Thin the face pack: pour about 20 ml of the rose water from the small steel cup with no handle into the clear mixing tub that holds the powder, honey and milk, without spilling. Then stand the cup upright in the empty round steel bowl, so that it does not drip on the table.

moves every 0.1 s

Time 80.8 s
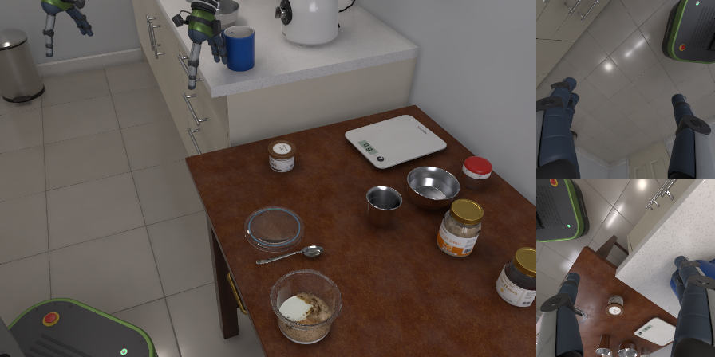C541 R458641519500600500541500591126t500425646i512574647m488574647e432555460 L357642563500600500459500409126t500575645i512426647m488426647e331555505

R499499498t500501500i500499500m500499500 L499499498
R499500498501500500500t500509500i500491500m500491500
R499502497502500499500t500512500i500488500m500488500
R498505495505500497500t500511500i500489500m500489500
R497508492508501496500t500504501i500498501m500498501
R495508487512502494500t500517502i500488502m500488502
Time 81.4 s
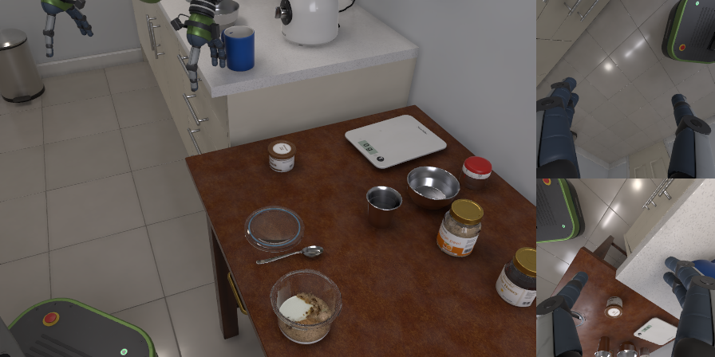C541 R458643518503600505541494591107t500437646i512562647m488562647e430560455 L357642563500600500459500409126t500575645i512426647m488426647e331555505

R495505482515504492500t500504500i500497500m500497500 L499498498
R495498477517506490500t500517501i500486501m500486501
R496490473518509489500t500493498i500504498m500504498
R498481470518513488500
R502475469518517488500t500490498
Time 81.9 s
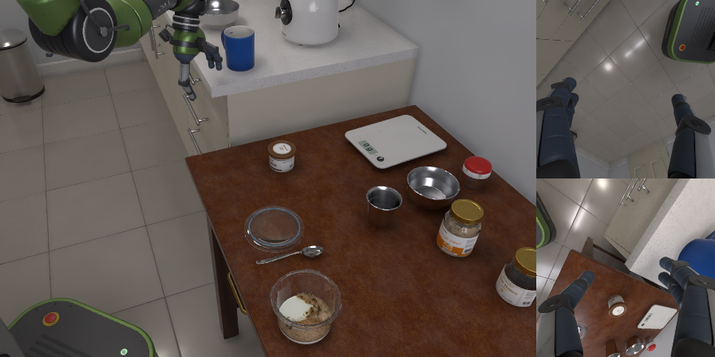C541 R456642508520594529547465581096t500444647i512556647m488556647e418577427 L357641563500600500459500409126t500575645i512426647m488426647e331555505

R507471468517521489500
R511470468516524490500
R516472468516527492500
R519475469515529493500
R523479470514530494500
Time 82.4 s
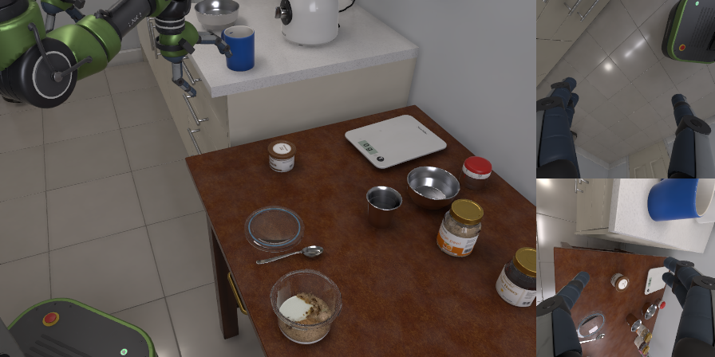C541 R462630495544581539564442551103t500440646i512559647m488559647e408582405 L357641563500600500459500409126t500575645i512426647m488426647e331555505

R525483471513530495500
R527487471512531496500
R529491471512531497500
R530494471512531497500
R531496471513531497500
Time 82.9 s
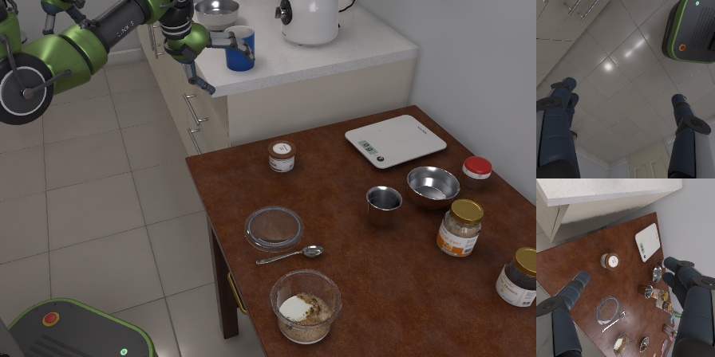C541 R476623481567570525573431498103t500440646i512559647m488559647e403582396 L357641563500600500459500409126t500575645i512426647m488426647e331554505

R531498471513531497500
R532500471513531498500
R533502471514531498500
R534504471515530497500
R534505472516529497500
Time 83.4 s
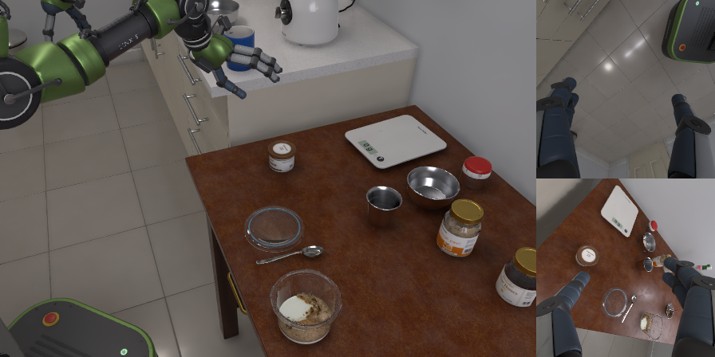C541 R492623467576565504558435450103t500440646i512559647m488559647e400582394 L357641563500600500459500409126t500575645i512426647m488426647e331555505

R535506472516529497500
R536507473517528497500
R537508473517528496500
R538509474518527496500
R540511475519527495500
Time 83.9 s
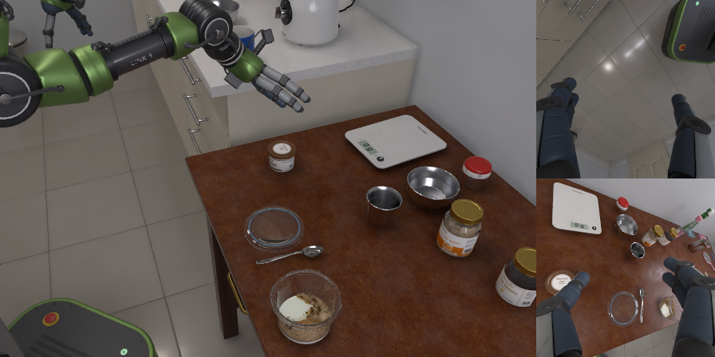C541 R509627455576563486524452416103t500440646i512559647m488559647e401582396 L357641563500600500459500409126t500575645i512426647m488426647e331555505

R541513476520526495500
R541516477521525496500
R541520478521524497500
R540524479521524497500
R536525482519521498500
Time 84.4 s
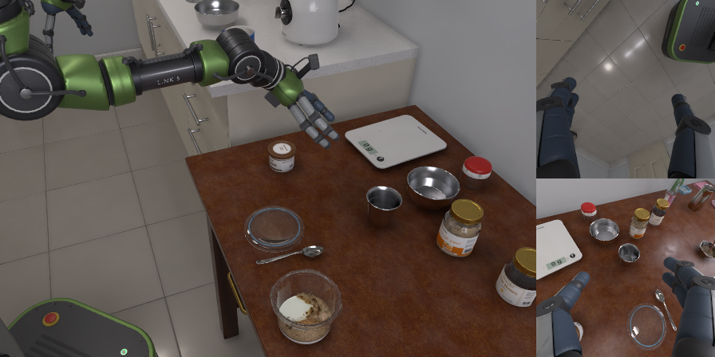C541 R528635444572565476484482403103t500440646i512559647m488559647e409582401 L357641563500600500459500409126t500575645i512426647m488426647e331555505

R529524485516518499500
R520520488511513500500
R512515492507508500500
R506508495504504500500
R502503497502502500500
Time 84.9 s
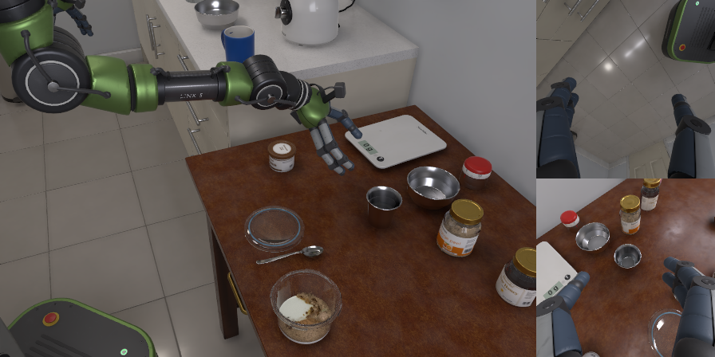C541 R537644439567569474465499406103t500440646i512559647m488559647e417581405 L357641563500600500459500409126t500575645i512426647m488426647e331555505

hold
L499499499
hold
R499499500
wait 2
L499500499
Re500503500 L499502499e501502502
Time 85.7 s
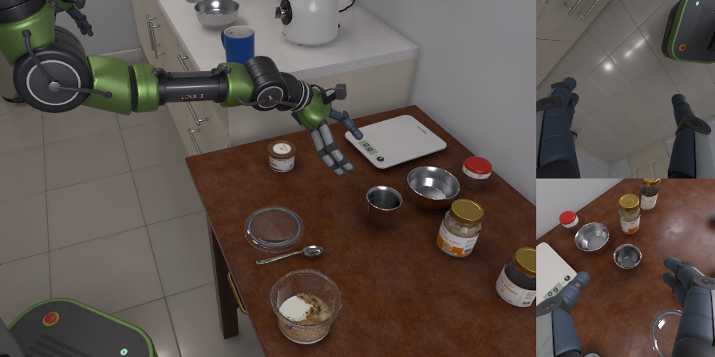C541 R538645439567570474465499406103t500440646i512559647m488559647e417581405 L357641563500600500459500409126t500575645i512426647m488426647e331554505

L499505499e501505501
Re498510499 L498508498e500508501
R499498499e498511499 L499510499e501509502
Re497513499 L499512499e501511502
Re497516499 L499514499e501513502
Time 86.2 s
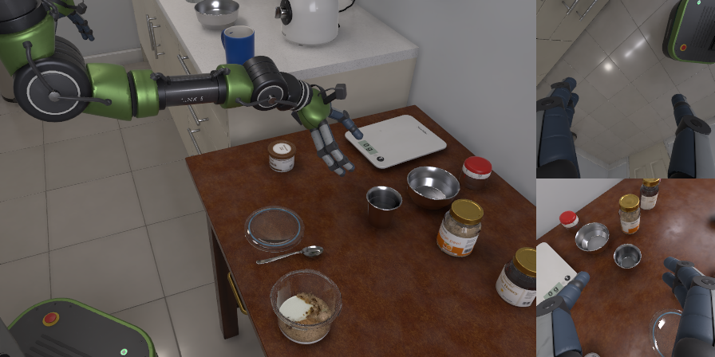C541 R537645439567570474465500406103t500440646i512559647m488559647e416586404 L357646563500600500459500409126t500575645i512426647m488426647e331559505

Re497518499 L499516499e501516501
Re497520499 L499518499e501518502
Re498521499 L499520499e501519502
Re498523499 L499522499e501521502
Re498524499 L499523499e501522502
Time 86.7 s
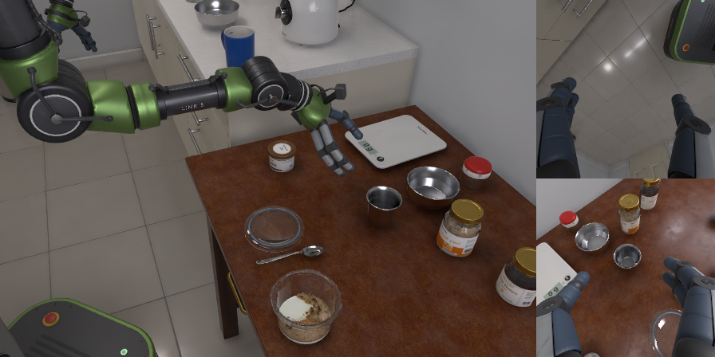C541 R538645439567570474465500406103t500440646i512559647m488559647e415595404 L357655563500600500459500409126t500575645i512426647m488426647e331568506

Re499525500 L499524499e501523502
Re499525500 L499524499e501523502
Re500525500 L499525499e501523502
Re501525500 L499525499e501523502
Re501525501 L499526499e501522502
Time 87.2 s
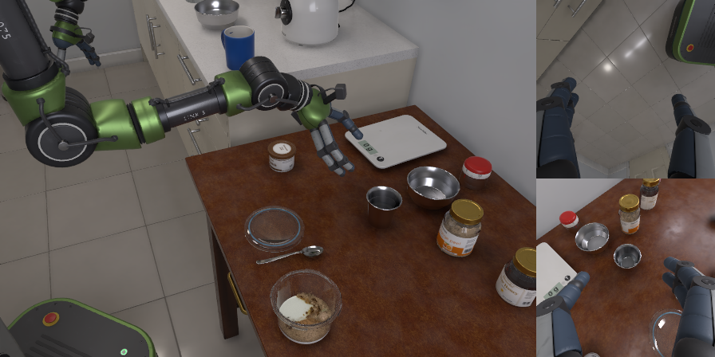C541 R538645439567570474465500406103t500440646i512559647m488559647e414607403 L357667563500600500459500409126t500575645i512426647m488426647e331579506

Re502525501 L499526499e501522502
Re503525501 L499525499e501523502
Re503525502 L499524499e500524501
Re504525502 L499523499e500525500
Re504525502 L499522499e500526500
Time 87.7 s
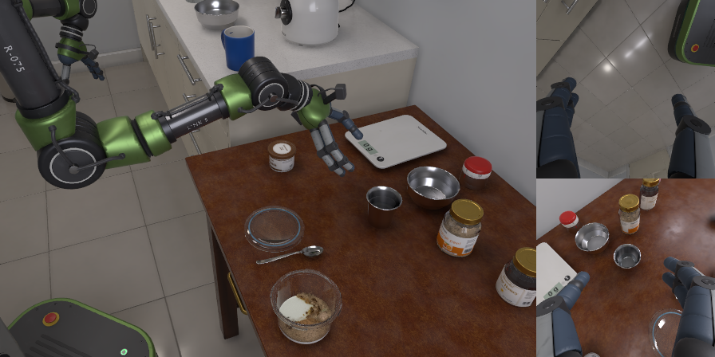C541 R537645439567570474465500406103t500440646i512559647m488559647e415618404 L357679563500600500459500409126t500575645i512426647m488426647e332591506

Re505523502 L499520499e500523500
Re505520502 L499519499e500520501
Re504517502 L499517499e501516501
Re504515502 L499515499e501513502
R499500499e503513502 L499513499e501511502
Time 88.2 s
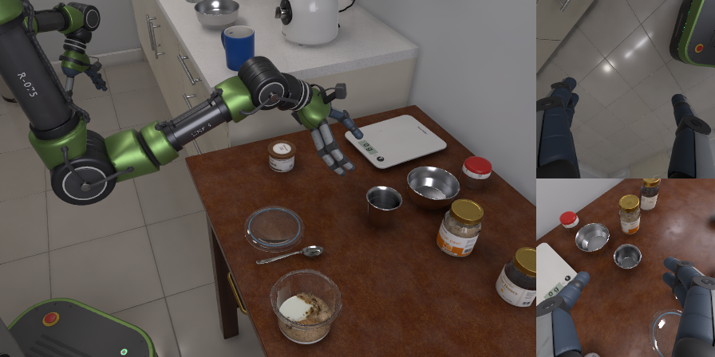C541 R538644439567570474465500406103t500440646i512559647m488559647e417627404 L357687563500600500459500409126t500575645i512426647m488426647e331601505

Re503510501 L499510499e501509502
L499508499e501507502
L499506499e501504502
R499500500
hold
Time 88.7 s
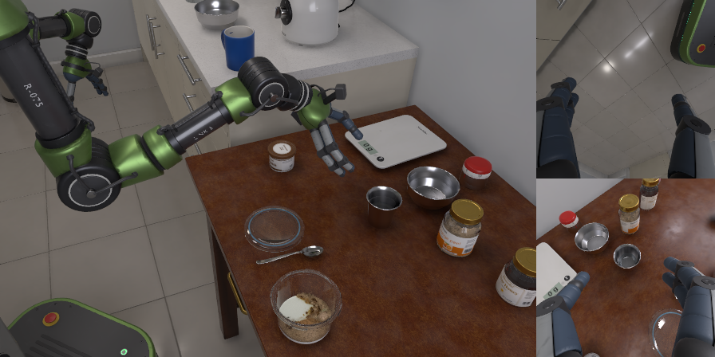C541 R538645439567570474465499406103t500440646i512559647m488559647e418631405 L357691563500600500459500409126t500575645i512426647m488426647e331604505

hold
hold
R501503498t500505500i500495500m500495500
R503508497
R507517496t500505500i500495500m500495500
R510525495t500501500i500499500m500499500
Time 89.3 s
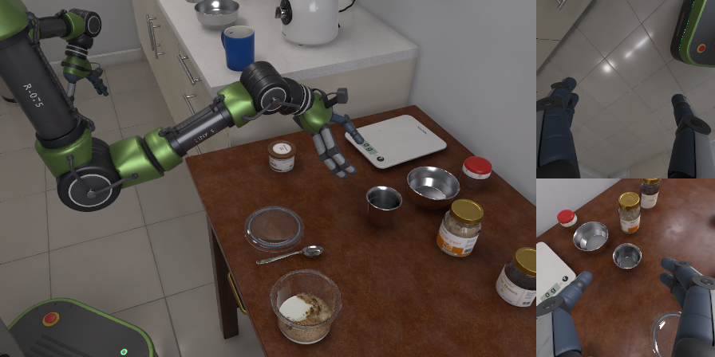C541 R539648439567570474465499406094t500444646i512555646m488555646e418631405 L357691563500600500459500409126t500575645i512426647m488426647e331604506

R515532493t500510501i500492501m500492501
R519536491t500503500i500497500m500497500
R521536490t500510500i500492500m500492500
R521533490t500498500i500501500m500501500
R520527491t500497500
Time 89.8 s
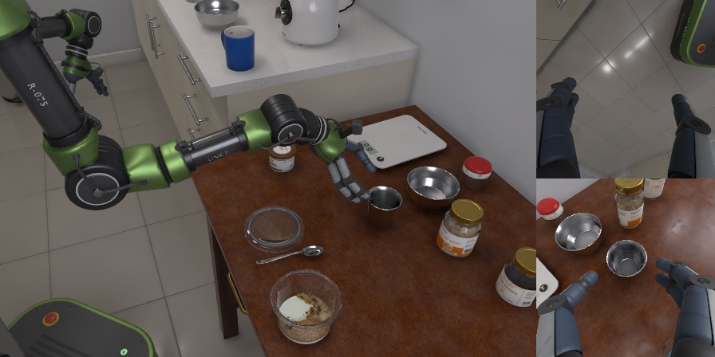C541 R548663435567570474465499407080t500452646i512549647m488549647e422630405 L357691563500600500459500409126t500575645i512426647m488426647e331604506

R518523492i500503500m500503500
R515518493
R512513494
R508508496
R505505497
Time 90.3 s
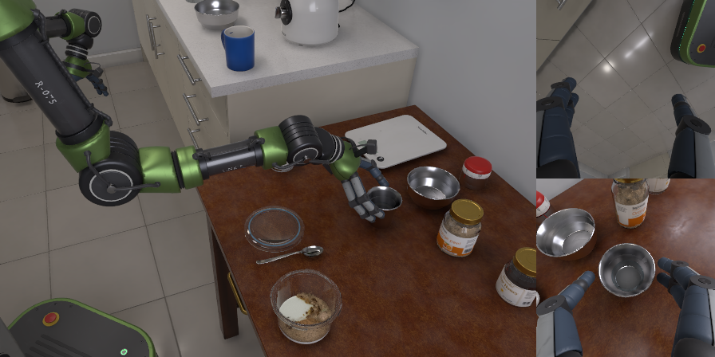C541 R555672432567570474465499407087t500447646i512552647m488552647e428629406 L357691563500600500459500409126t500575645i512426647m488426647e331604505

hold
hold
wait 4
R498498499
hold
hold
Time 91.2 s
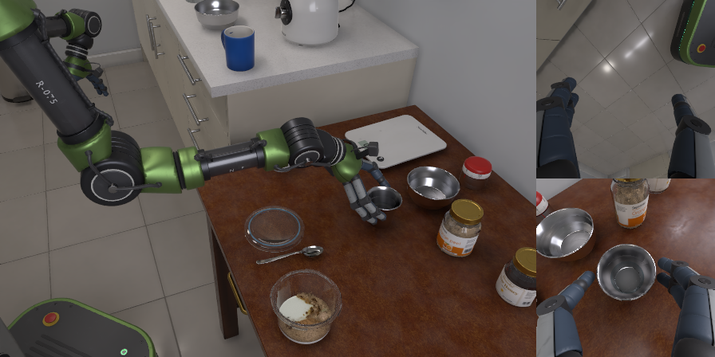C541 R555672432567570474465499406087t500447646i512552647m488552647e428629406 L357691563500600500459500409126t500575645i512426647m488426647e331604506

hold
Rt500503500i500496500m500496500
R499499500t500511500i500489500m500489500
Ri500488500m500488500
Rt500511500i500488500m500488500
Rt500511500i500488500m500488500
Rt500512500i500488500m500488500
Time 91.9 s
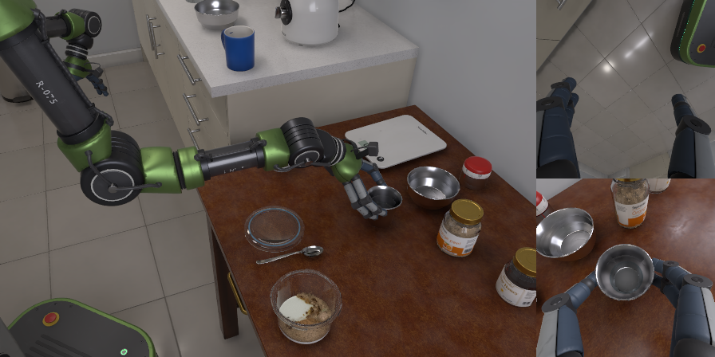C541 R555672432567570474465499406060t500461646i512538647m488537647e428629406 L357691563500600500459500409126t500575645i512426647m488426647e331604506

Rt500499500i500501500m500488500
Rt500505499i500496499m500498499
Rt500514497i500489498m500493498
Rt500524494i500483497m500488497
Rt500524493i500482496m500485496
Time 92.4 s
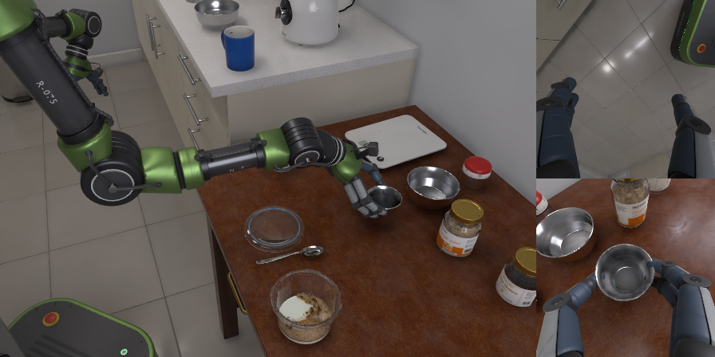C541 R555673432567570474465499406056t500463645i512537647m488534647e428629406 L357691563500600500459500409126t500575645i512426647m488426647e331604506

Rt500524494i500480496m500483496
Rt500522495m500482496
hold
hold
R499497499
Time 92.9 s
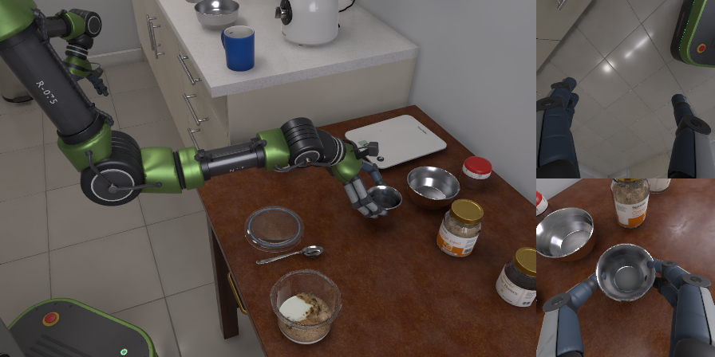C541 R555672432567570474465499406055t500464645i512537647m488534647e428629406 L357691563500600500459500409126t500575645i512426647m488426647e331604505

R498494499
R498486498501501500500
R496478497501502501500
R492469492500505501500
R487463487500508501500
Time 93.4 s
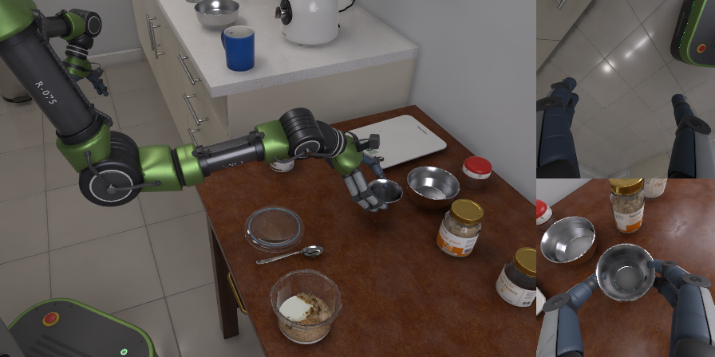C541 R555667431566570474463500407055t500464645i512537647m488534647e427629406 L357691563500600500459500409126t500575645i512426647m488426647e331604505

R481462480500511501500
R477465474501513501500
R472472468501515502500
R470476466501516503500
R469481463503516505500
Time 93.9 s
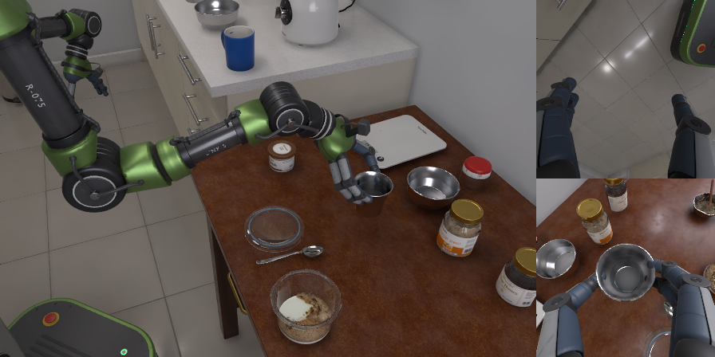C541 R543652419557573462444500417055t500464645i512537647m488534647e421631404 L357691563500600500459500409126t500575645i512426647m488426647e331604506

R469484461505516508500
R469488460507516511500
R470490459509516512500
R470493459511516513500
R469496458512515513500
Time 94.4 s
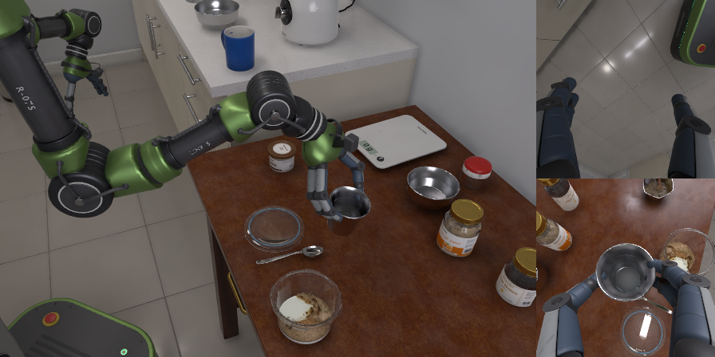C541 R529647401534585460426498433055t500464645i512537647m488534647e418631401 L357691563500600500459500409126t500575645i512426647m488426647e331604506

R469498458512515512500
R469500458513515511500
R471501461513516510500
R474502464513516510500
R478503469512515508500
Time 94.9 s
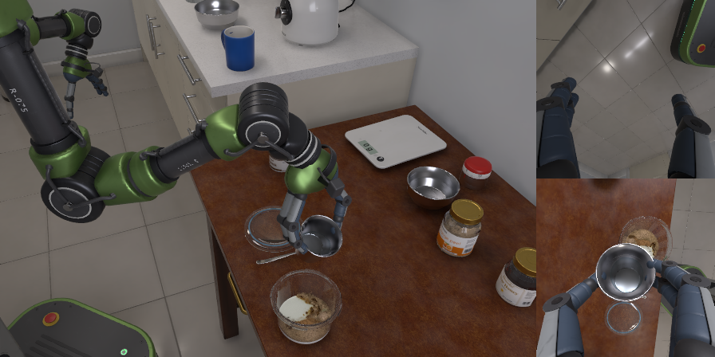C541 R517647384512595472413496450055t500464645i512537647m488534647e418631398 L357691563500600500459500409126t500575645i512426647m488426647e331604506

R482503474511514507500
R486502481508512505500
R489501486506509503500
R493500492504506502500
R496500495
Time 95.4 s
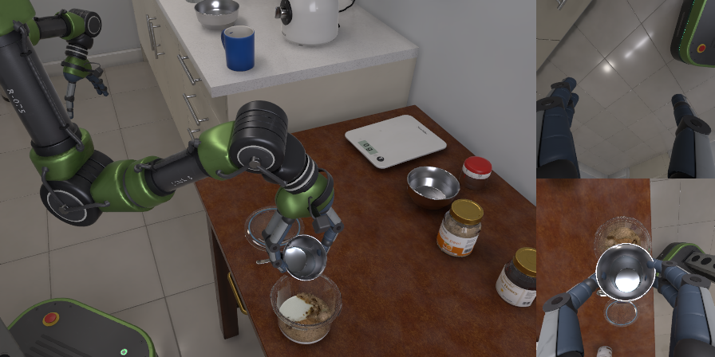C541 R509649375499599485406494468055t500464645i512537647m488534647e418631396 L357691563500600500459500409126t500575645i512426647m488426647e331604506

R498499498
hold
hold
hold
hold
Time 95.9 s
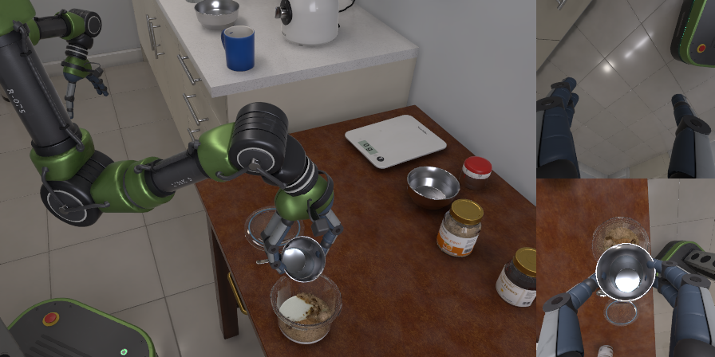C541 R509649374499599486405494469055t500464645i512537647m488534647e419631396 L357691563500600500459500409126t500575645i512426647m488426647e331604506

hold
hold
hold
hold
R499499500501501500500
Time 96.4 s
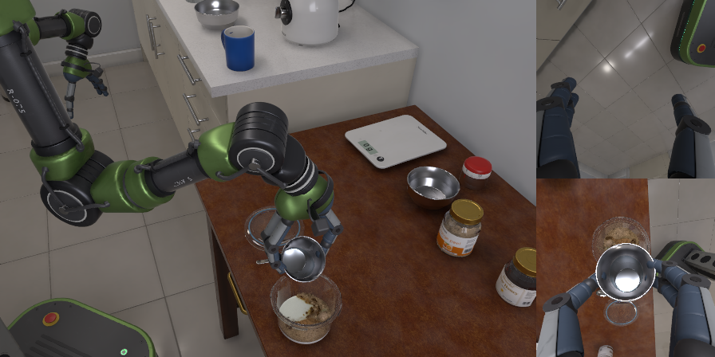C541 R509649374499599486405494468055t500464645i512537647m488534647e419631396 L357691563500600500459500409126t500575645i512426647m488426647e331604506

hold
R499499499503500501500
R499499499505500502500
R499499498506500502500
R499500498507500503500
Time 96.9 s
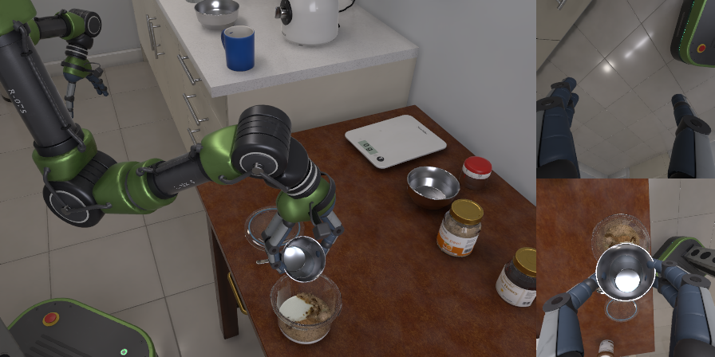C541 R509649374497600491405494469055t500464645i512537647m488534647e420631395 L357691563500600500459500409126t500575645i512426647m488426647e331604506

R499500498507500503500
R500500498508500503500
R500500498508500503500
R500500498507500503500
R499500498507500503500
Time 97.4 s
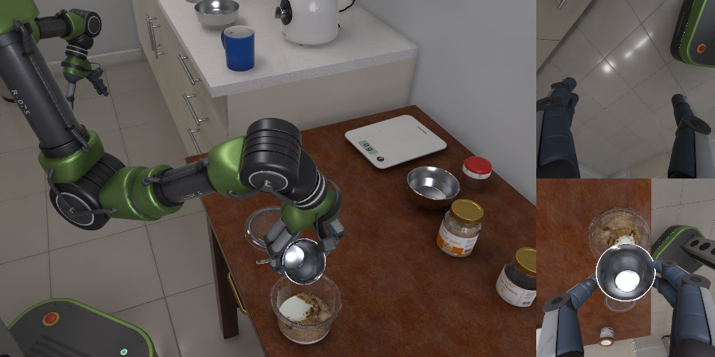C541 R509650374492600502406493468055t500464645i512537647m488534647e424630393 L357691563500600500459500409126t500575645i512426647m488426647e331604506

R500500498507500502500
R500501497508500502500
R499501497508500503500
R499500497507500503500
R500500498507500503500
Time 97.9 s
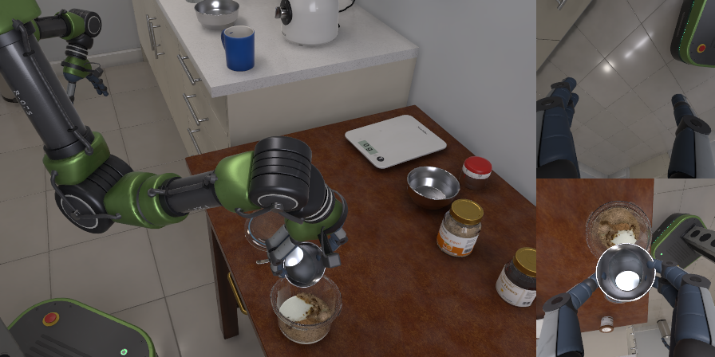C541 R510650373487598514406493467055t500464645i512537647m488534647e427629390 L357691563500600500459500409126t500575645i512426647m488426647e331604506

R499501498507500503500
R499501498507500503500
R499501498505500502500
R499500498504500501500
hold
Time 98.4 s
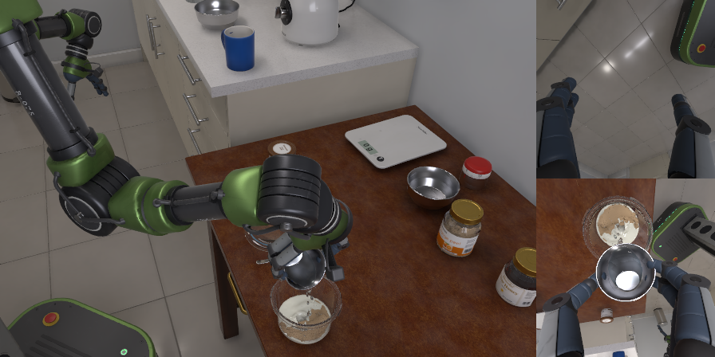C541 R510651373483596523406492466055t500464645i512537647m488534647e430628388 L357691563500600500459500409126t500575645i512426647m488426647e331604506

R499499500
hold
hold
hold
hold
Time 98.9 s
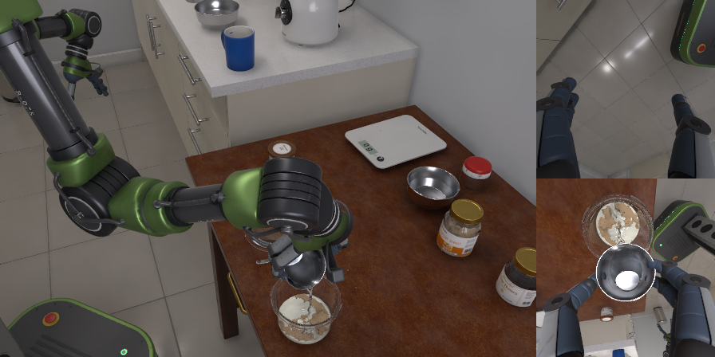C541 R510651373483596524406492466055t500464645i512537647m488534647e430628388 L357691563500600500459500409126t500575645i512426647m488426647e332604506

hold
hold
hold
hold
hold
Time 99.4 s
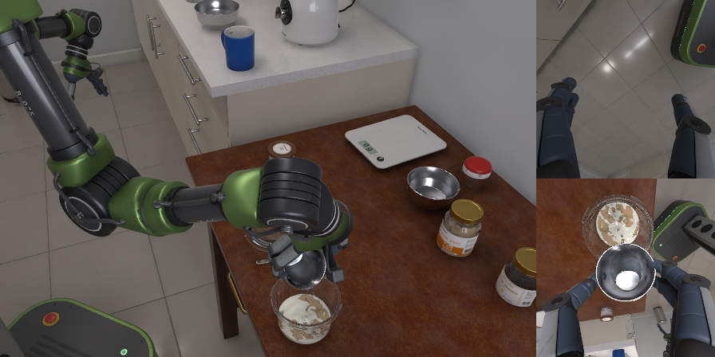C541 R510651373483596524406492466055t500464645i512537647m488534647e430628388 L357691563500600500459500409126t500575645i512426647m488426647e332604506

R499498499499500500500
R499498500496500499500
R498496501493500497500
R497495503488500495500
R497494504484500493500
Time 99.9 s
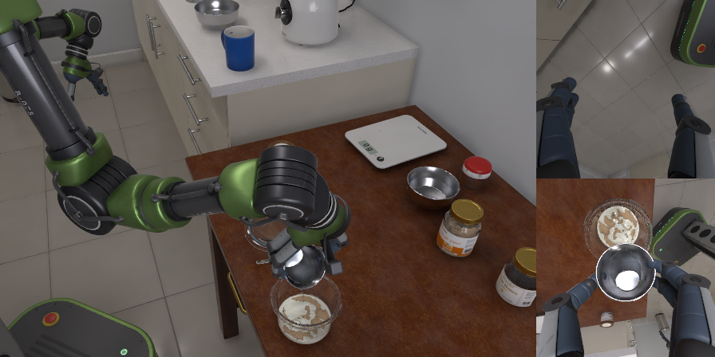C541 R510651373486598516406492467055t500464645i512537647m488534647e428629390 L357691563500600500459500409126t500575645i512426647m488426647e332604506

R497494504483500493500
R497495504484500493500
R497496503488500495500
R498497502491500496500
hold
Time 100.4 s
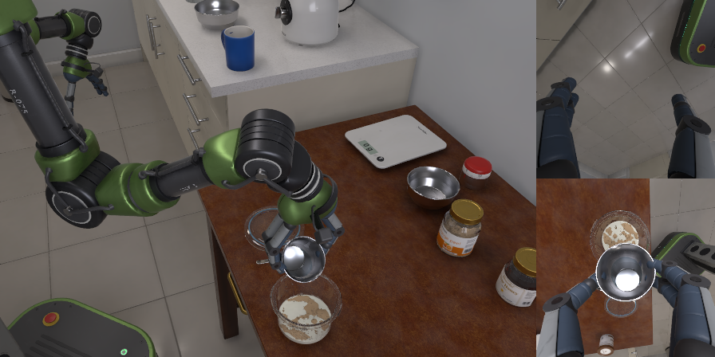C541 R509649374495600494405494469055t500464645i512537647m488534647e421631395 L357691563500600500459500409126t500575645i512426647m488426647e331604506

hold
R499499499
hold
hold
hold
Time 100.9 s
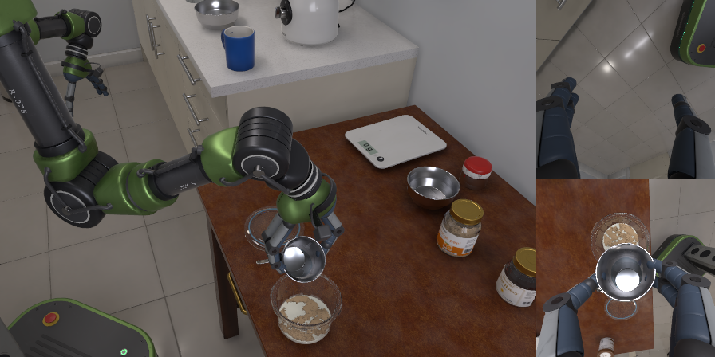C541 R509649374496600492405494469055t500464645i512537647m488534647e421631395 L357691563500600500459500409126t500575645i512426647m488426647e331604506

Rt500521496i500479495m500481495
hold
hold
hold
hold
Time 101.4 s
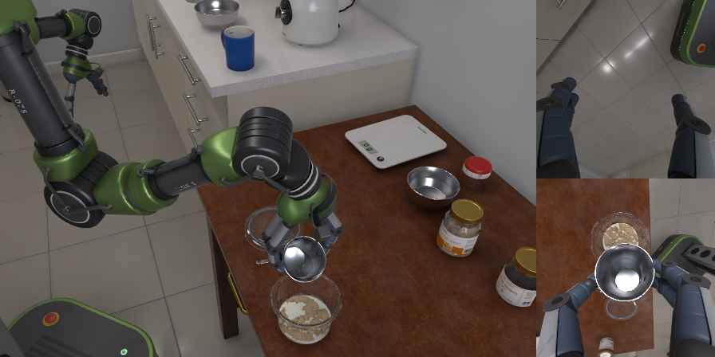C541 R509649374496600492405494469054t500463645i512536646m488533646e421631395 L357691563500600500459500409126t500575645i512426647m488426647e331604506

hold
hold
R499499501498499499500
R501498503496499498500
R504497508492497497500
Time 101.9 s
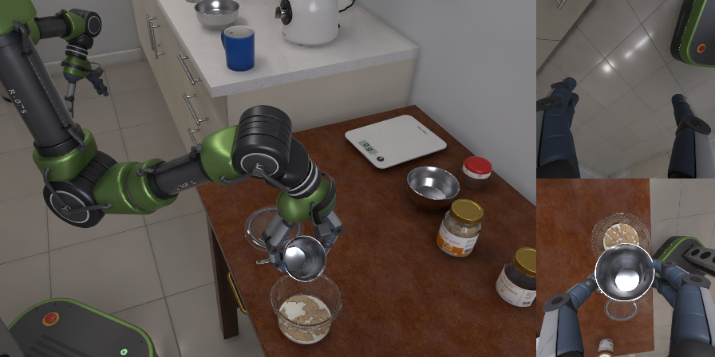C541 R509649375497599490405494468054t500463645i512536646m488533646e420631396 L357691563500600500459500409126t500575645i512426647m488426647e331604506

R508496513488495495500
R514496520486492493500
R520495526485490492500
R527495532485488492500
R532496536485487491500
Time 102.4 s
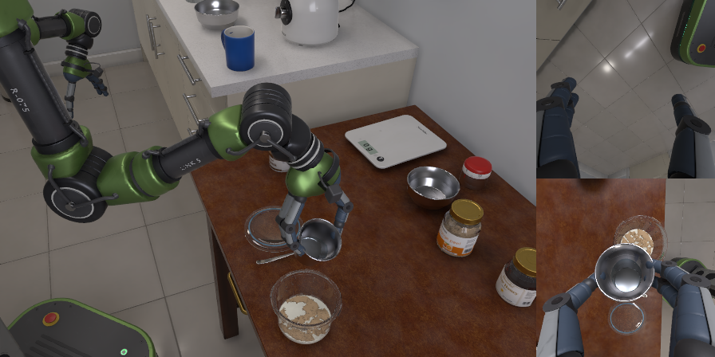C541 R517647384510595469410495458054t500463645i512536646m488533646e419631399 L357691563500600500459500409126t500575645i512426647m488426647e332604506

R535497539486486490500
R536497540487485489500
R536499540487485489500
R536500540488485489500
R536501540489485489500
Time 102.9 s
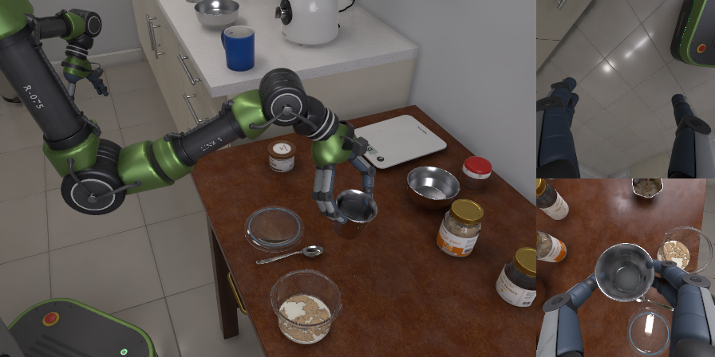C541 R535647402533583454421497439054t500463645i512536646m488533646e423630403 L357691563500600500459500409126t500575645i512426647m488426647e331604506

R535501539491485489500
R536501538493485491500
R537501537495485493500
R538502536498484495500
R538502535499484497500
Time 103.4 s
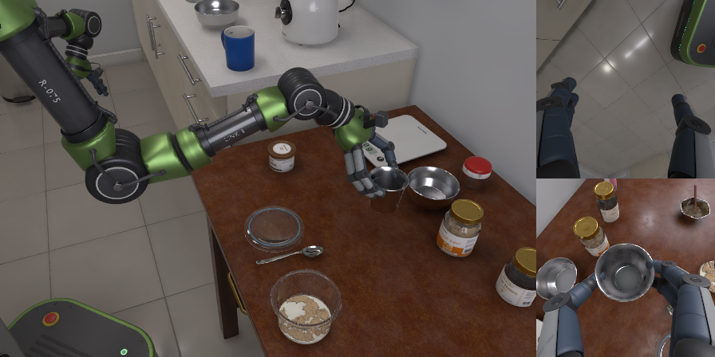C541 R553648420553572456437499422054t500463645i512536646m488533646e431628407 L357691563500600500459500409126t500575645i512426647m488426647e331604506

R538502535500485499500
R538502534500485499500
R538503535501485500500
R538504534501485500500
R538505534501485500500
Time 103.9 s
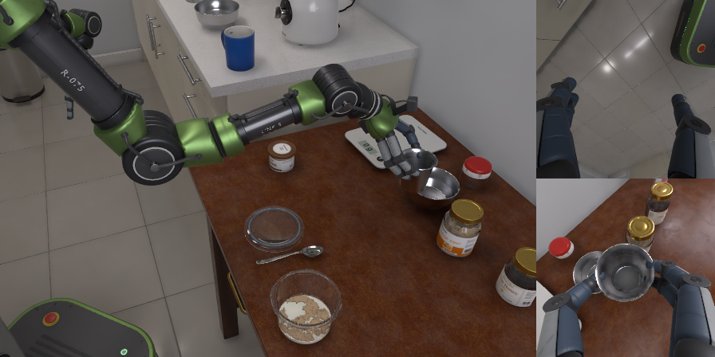C541 R570650435562571468455499411054t500463645i512536646m488533646e447621412 L357691563500600500459500409126t500575645i512426647m488426647e331604505

R536507532501485500500
R532509528501485500500
R526510523501486500500
R519510517501488499500
R513509511501491500500
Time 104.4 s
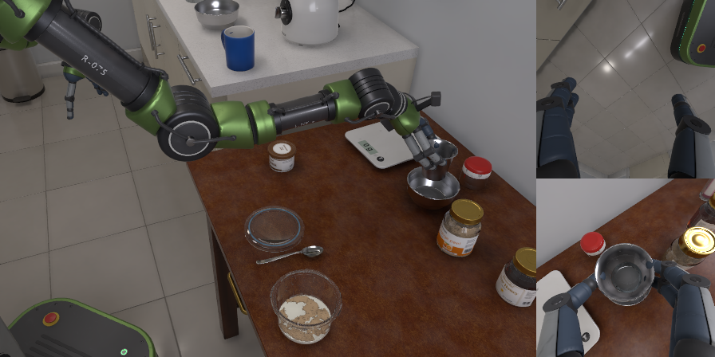C541 R586655450568572484478499402054t500463645i512536646m488533646e461612416 L357691563500600500459500409126t500575645i512426647m488426647e331604505

R507505506500494500500
R503502502500496500500
hold
hold
hold
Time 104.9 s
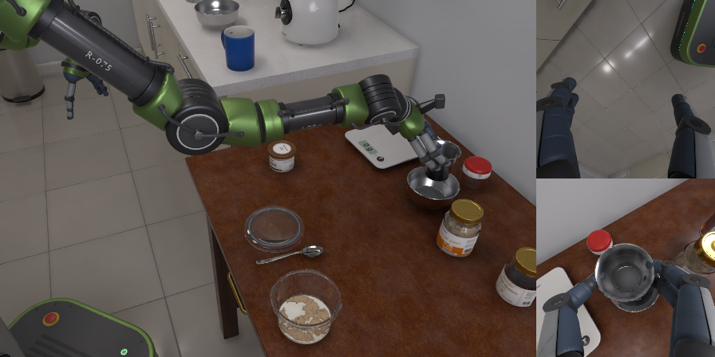C541 R588657452569572489484499401054t500463645i512536646m488533646e464610417 L357691563500600500459500409126t500575645i512426647m488426647e331605505

hold
hold
R498502499
R497506498
R497513497500500501500
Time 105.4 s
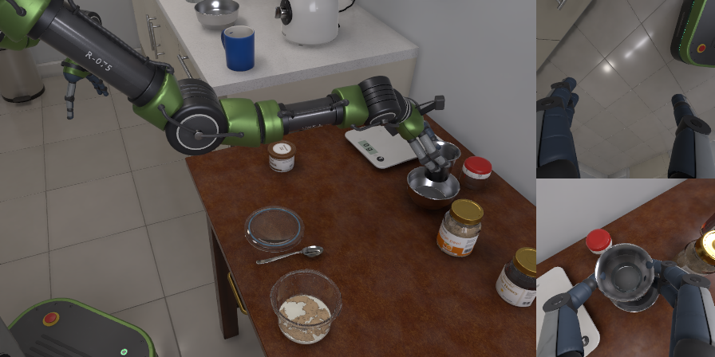C541 R588658452569572489484499401054t500463645i512536646m488533646e464610416 L357691563500600500459500409126t500575645i512426647m488426647e331604505

R497517497501500501500
R498519497501500501500
R498519498
R498516499500500501500
R498514499
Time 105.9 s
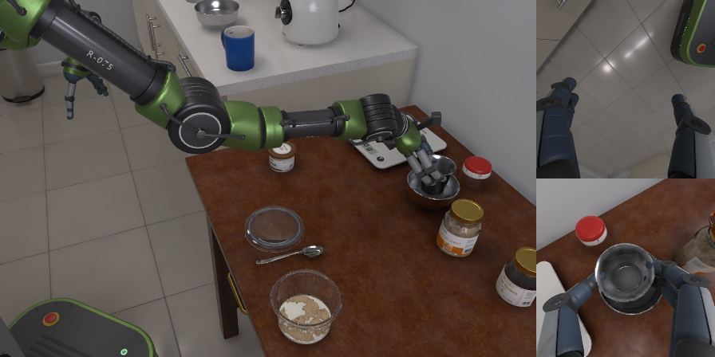C541 R588667451568573489484500401054t500463645i512536646m488533646e465609416 L357691563500600500459500409126t500575645i512426647m488426647e331604505

R498511499
R498508499
R499505500
hold
R499500500501500500500
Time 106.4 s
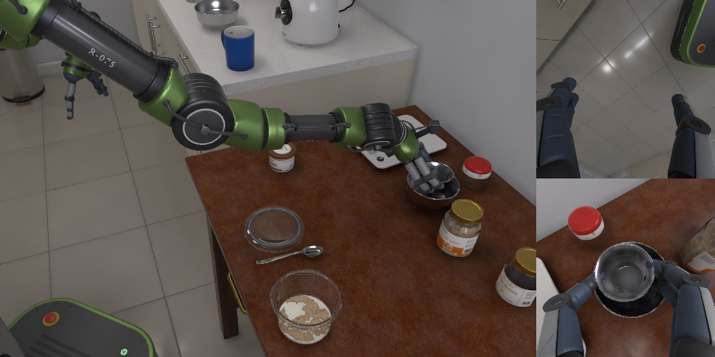C541 R588671451567573489484500401054t500463645i512536646m488533646e467607417 L357691563500600500459500409126t500575645i512426647m488426647e331604505

hold
hold
hold
hold
hold
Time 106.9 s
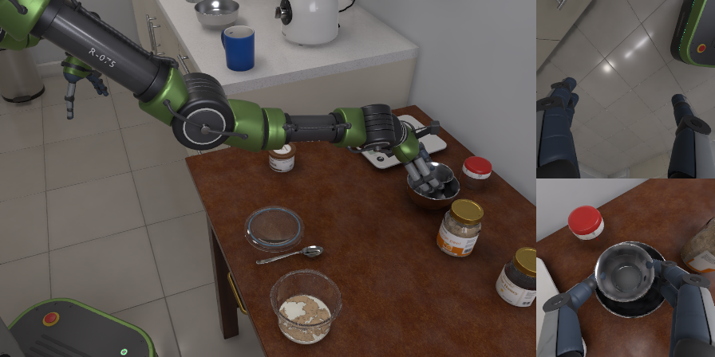C541 R588672451567573490484500401054t500463645i512536646m488533646e467607417 L357691563500600500459500409126t500575645i512426647m488426647e331604505

hold
hold
hold
R498497500t500518496i500485497m500486497
Rt500507499i500494499m500495499
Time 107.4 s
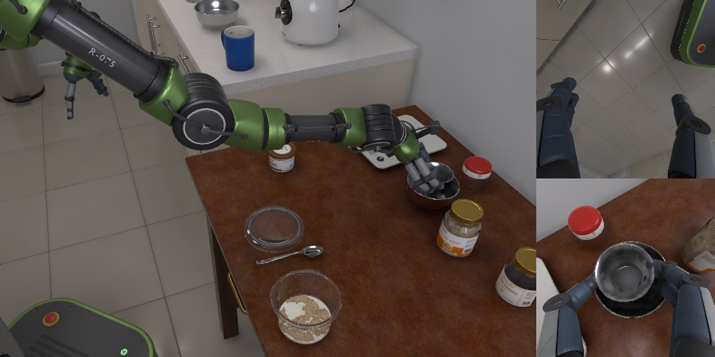C541 R588672451567573490484500401055t500463645i512536646m488533646e467607417 L357691563500600500459500409126t500575645i512426647m488426647e331604505

Rt500499500i500501500m500501500
R498496499t500498500i500502500m500502500
Rt500497500i500503500m500503500
R499495499t500497500i500504500m500504500
R499493500t500489500i500512500m500512500
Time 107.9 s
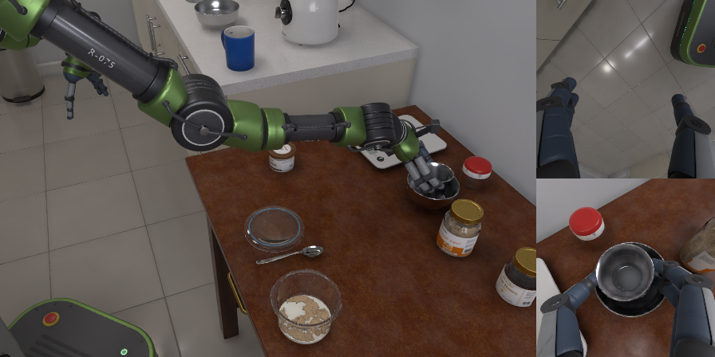C541 R588671451567573490484500401062t500459645i512539646m488536646e466608416 L357691563500600500459500409126t500575645i512426647m488426647e331604505

R498489500t500482500i500518500m500520500
R496484501t500476500i500523500m500526500
R494479501t500481500i500519500m500521500
R491473503m500513500
R488468504
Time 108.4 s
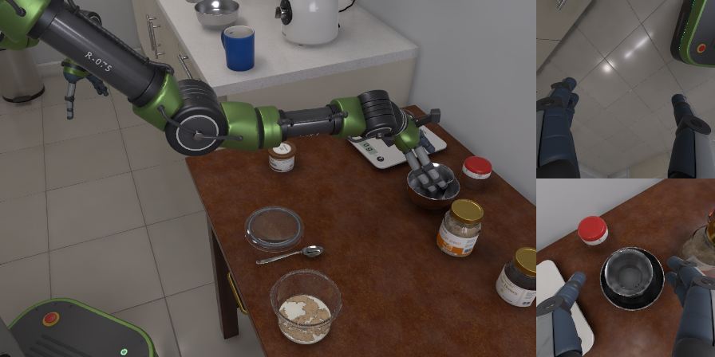C541 R586663451567573490484501401116t500433646i512566647m488565647e463610416 L357691563500600500459500409126t500575645i512426647m488426647e331604505

R483464505
R479461505
R476462504
R476464504
R477469504
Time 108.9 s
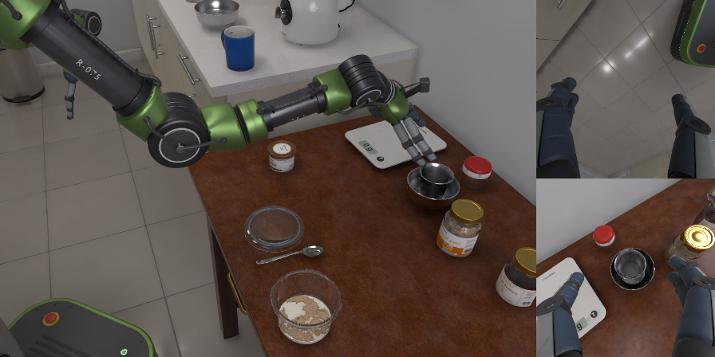C541 R577647454567573490484501401119t500431646i512567647m488567647e455616416 L357691563500600500459500409126t500575645i512426647m488426647e331604505

R480474503
R484481502
R489487501
hold
R497496500
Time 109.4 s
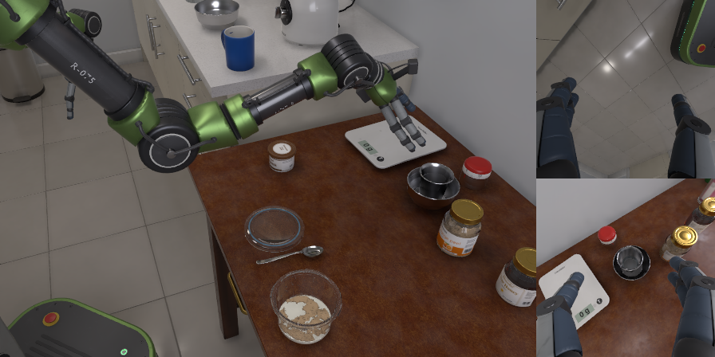C541 R571639455567573490484501401119t500431646i512567647m488567647e451619415 L357691563500600500459500409126t500575645i512426647m488426647e331604505

hold
hold
hold
hold
hold
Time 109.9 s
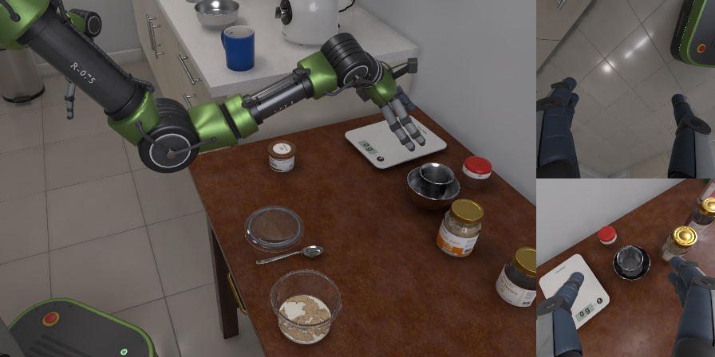C541 R571639455567573490484500401119t500431646i512567647m488567647e451619416 L357691563500600500459500409126t500575645i512426647m488426647e331604505

hold
hold
hold
hold
hold
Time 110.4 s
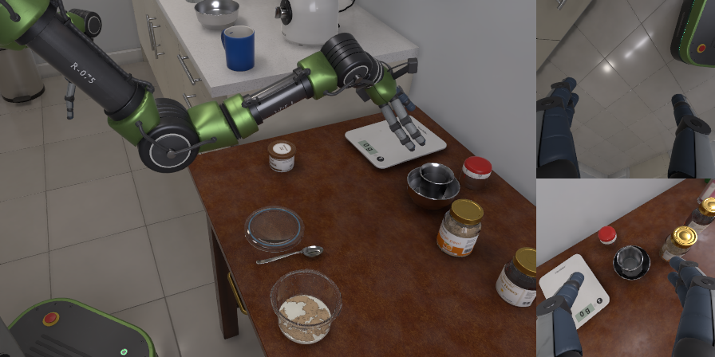C541 R571639455567573490484500401119t500431646i512567647m488567647e451619416 L357691563500600500459500409126t500575645i512426647m488426647e331604505

hold
hold
hold
hold
hold
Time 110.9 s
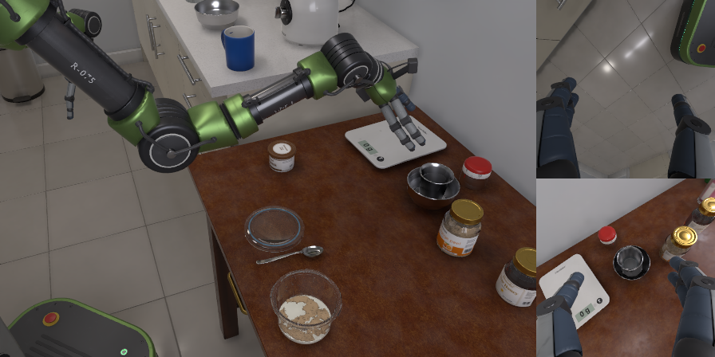C541 R571639455567573490484500401119t500431646i512567647m488567647e451619416 L357691563500600500459500409126t500575645i512426647m488426647e331604505

done
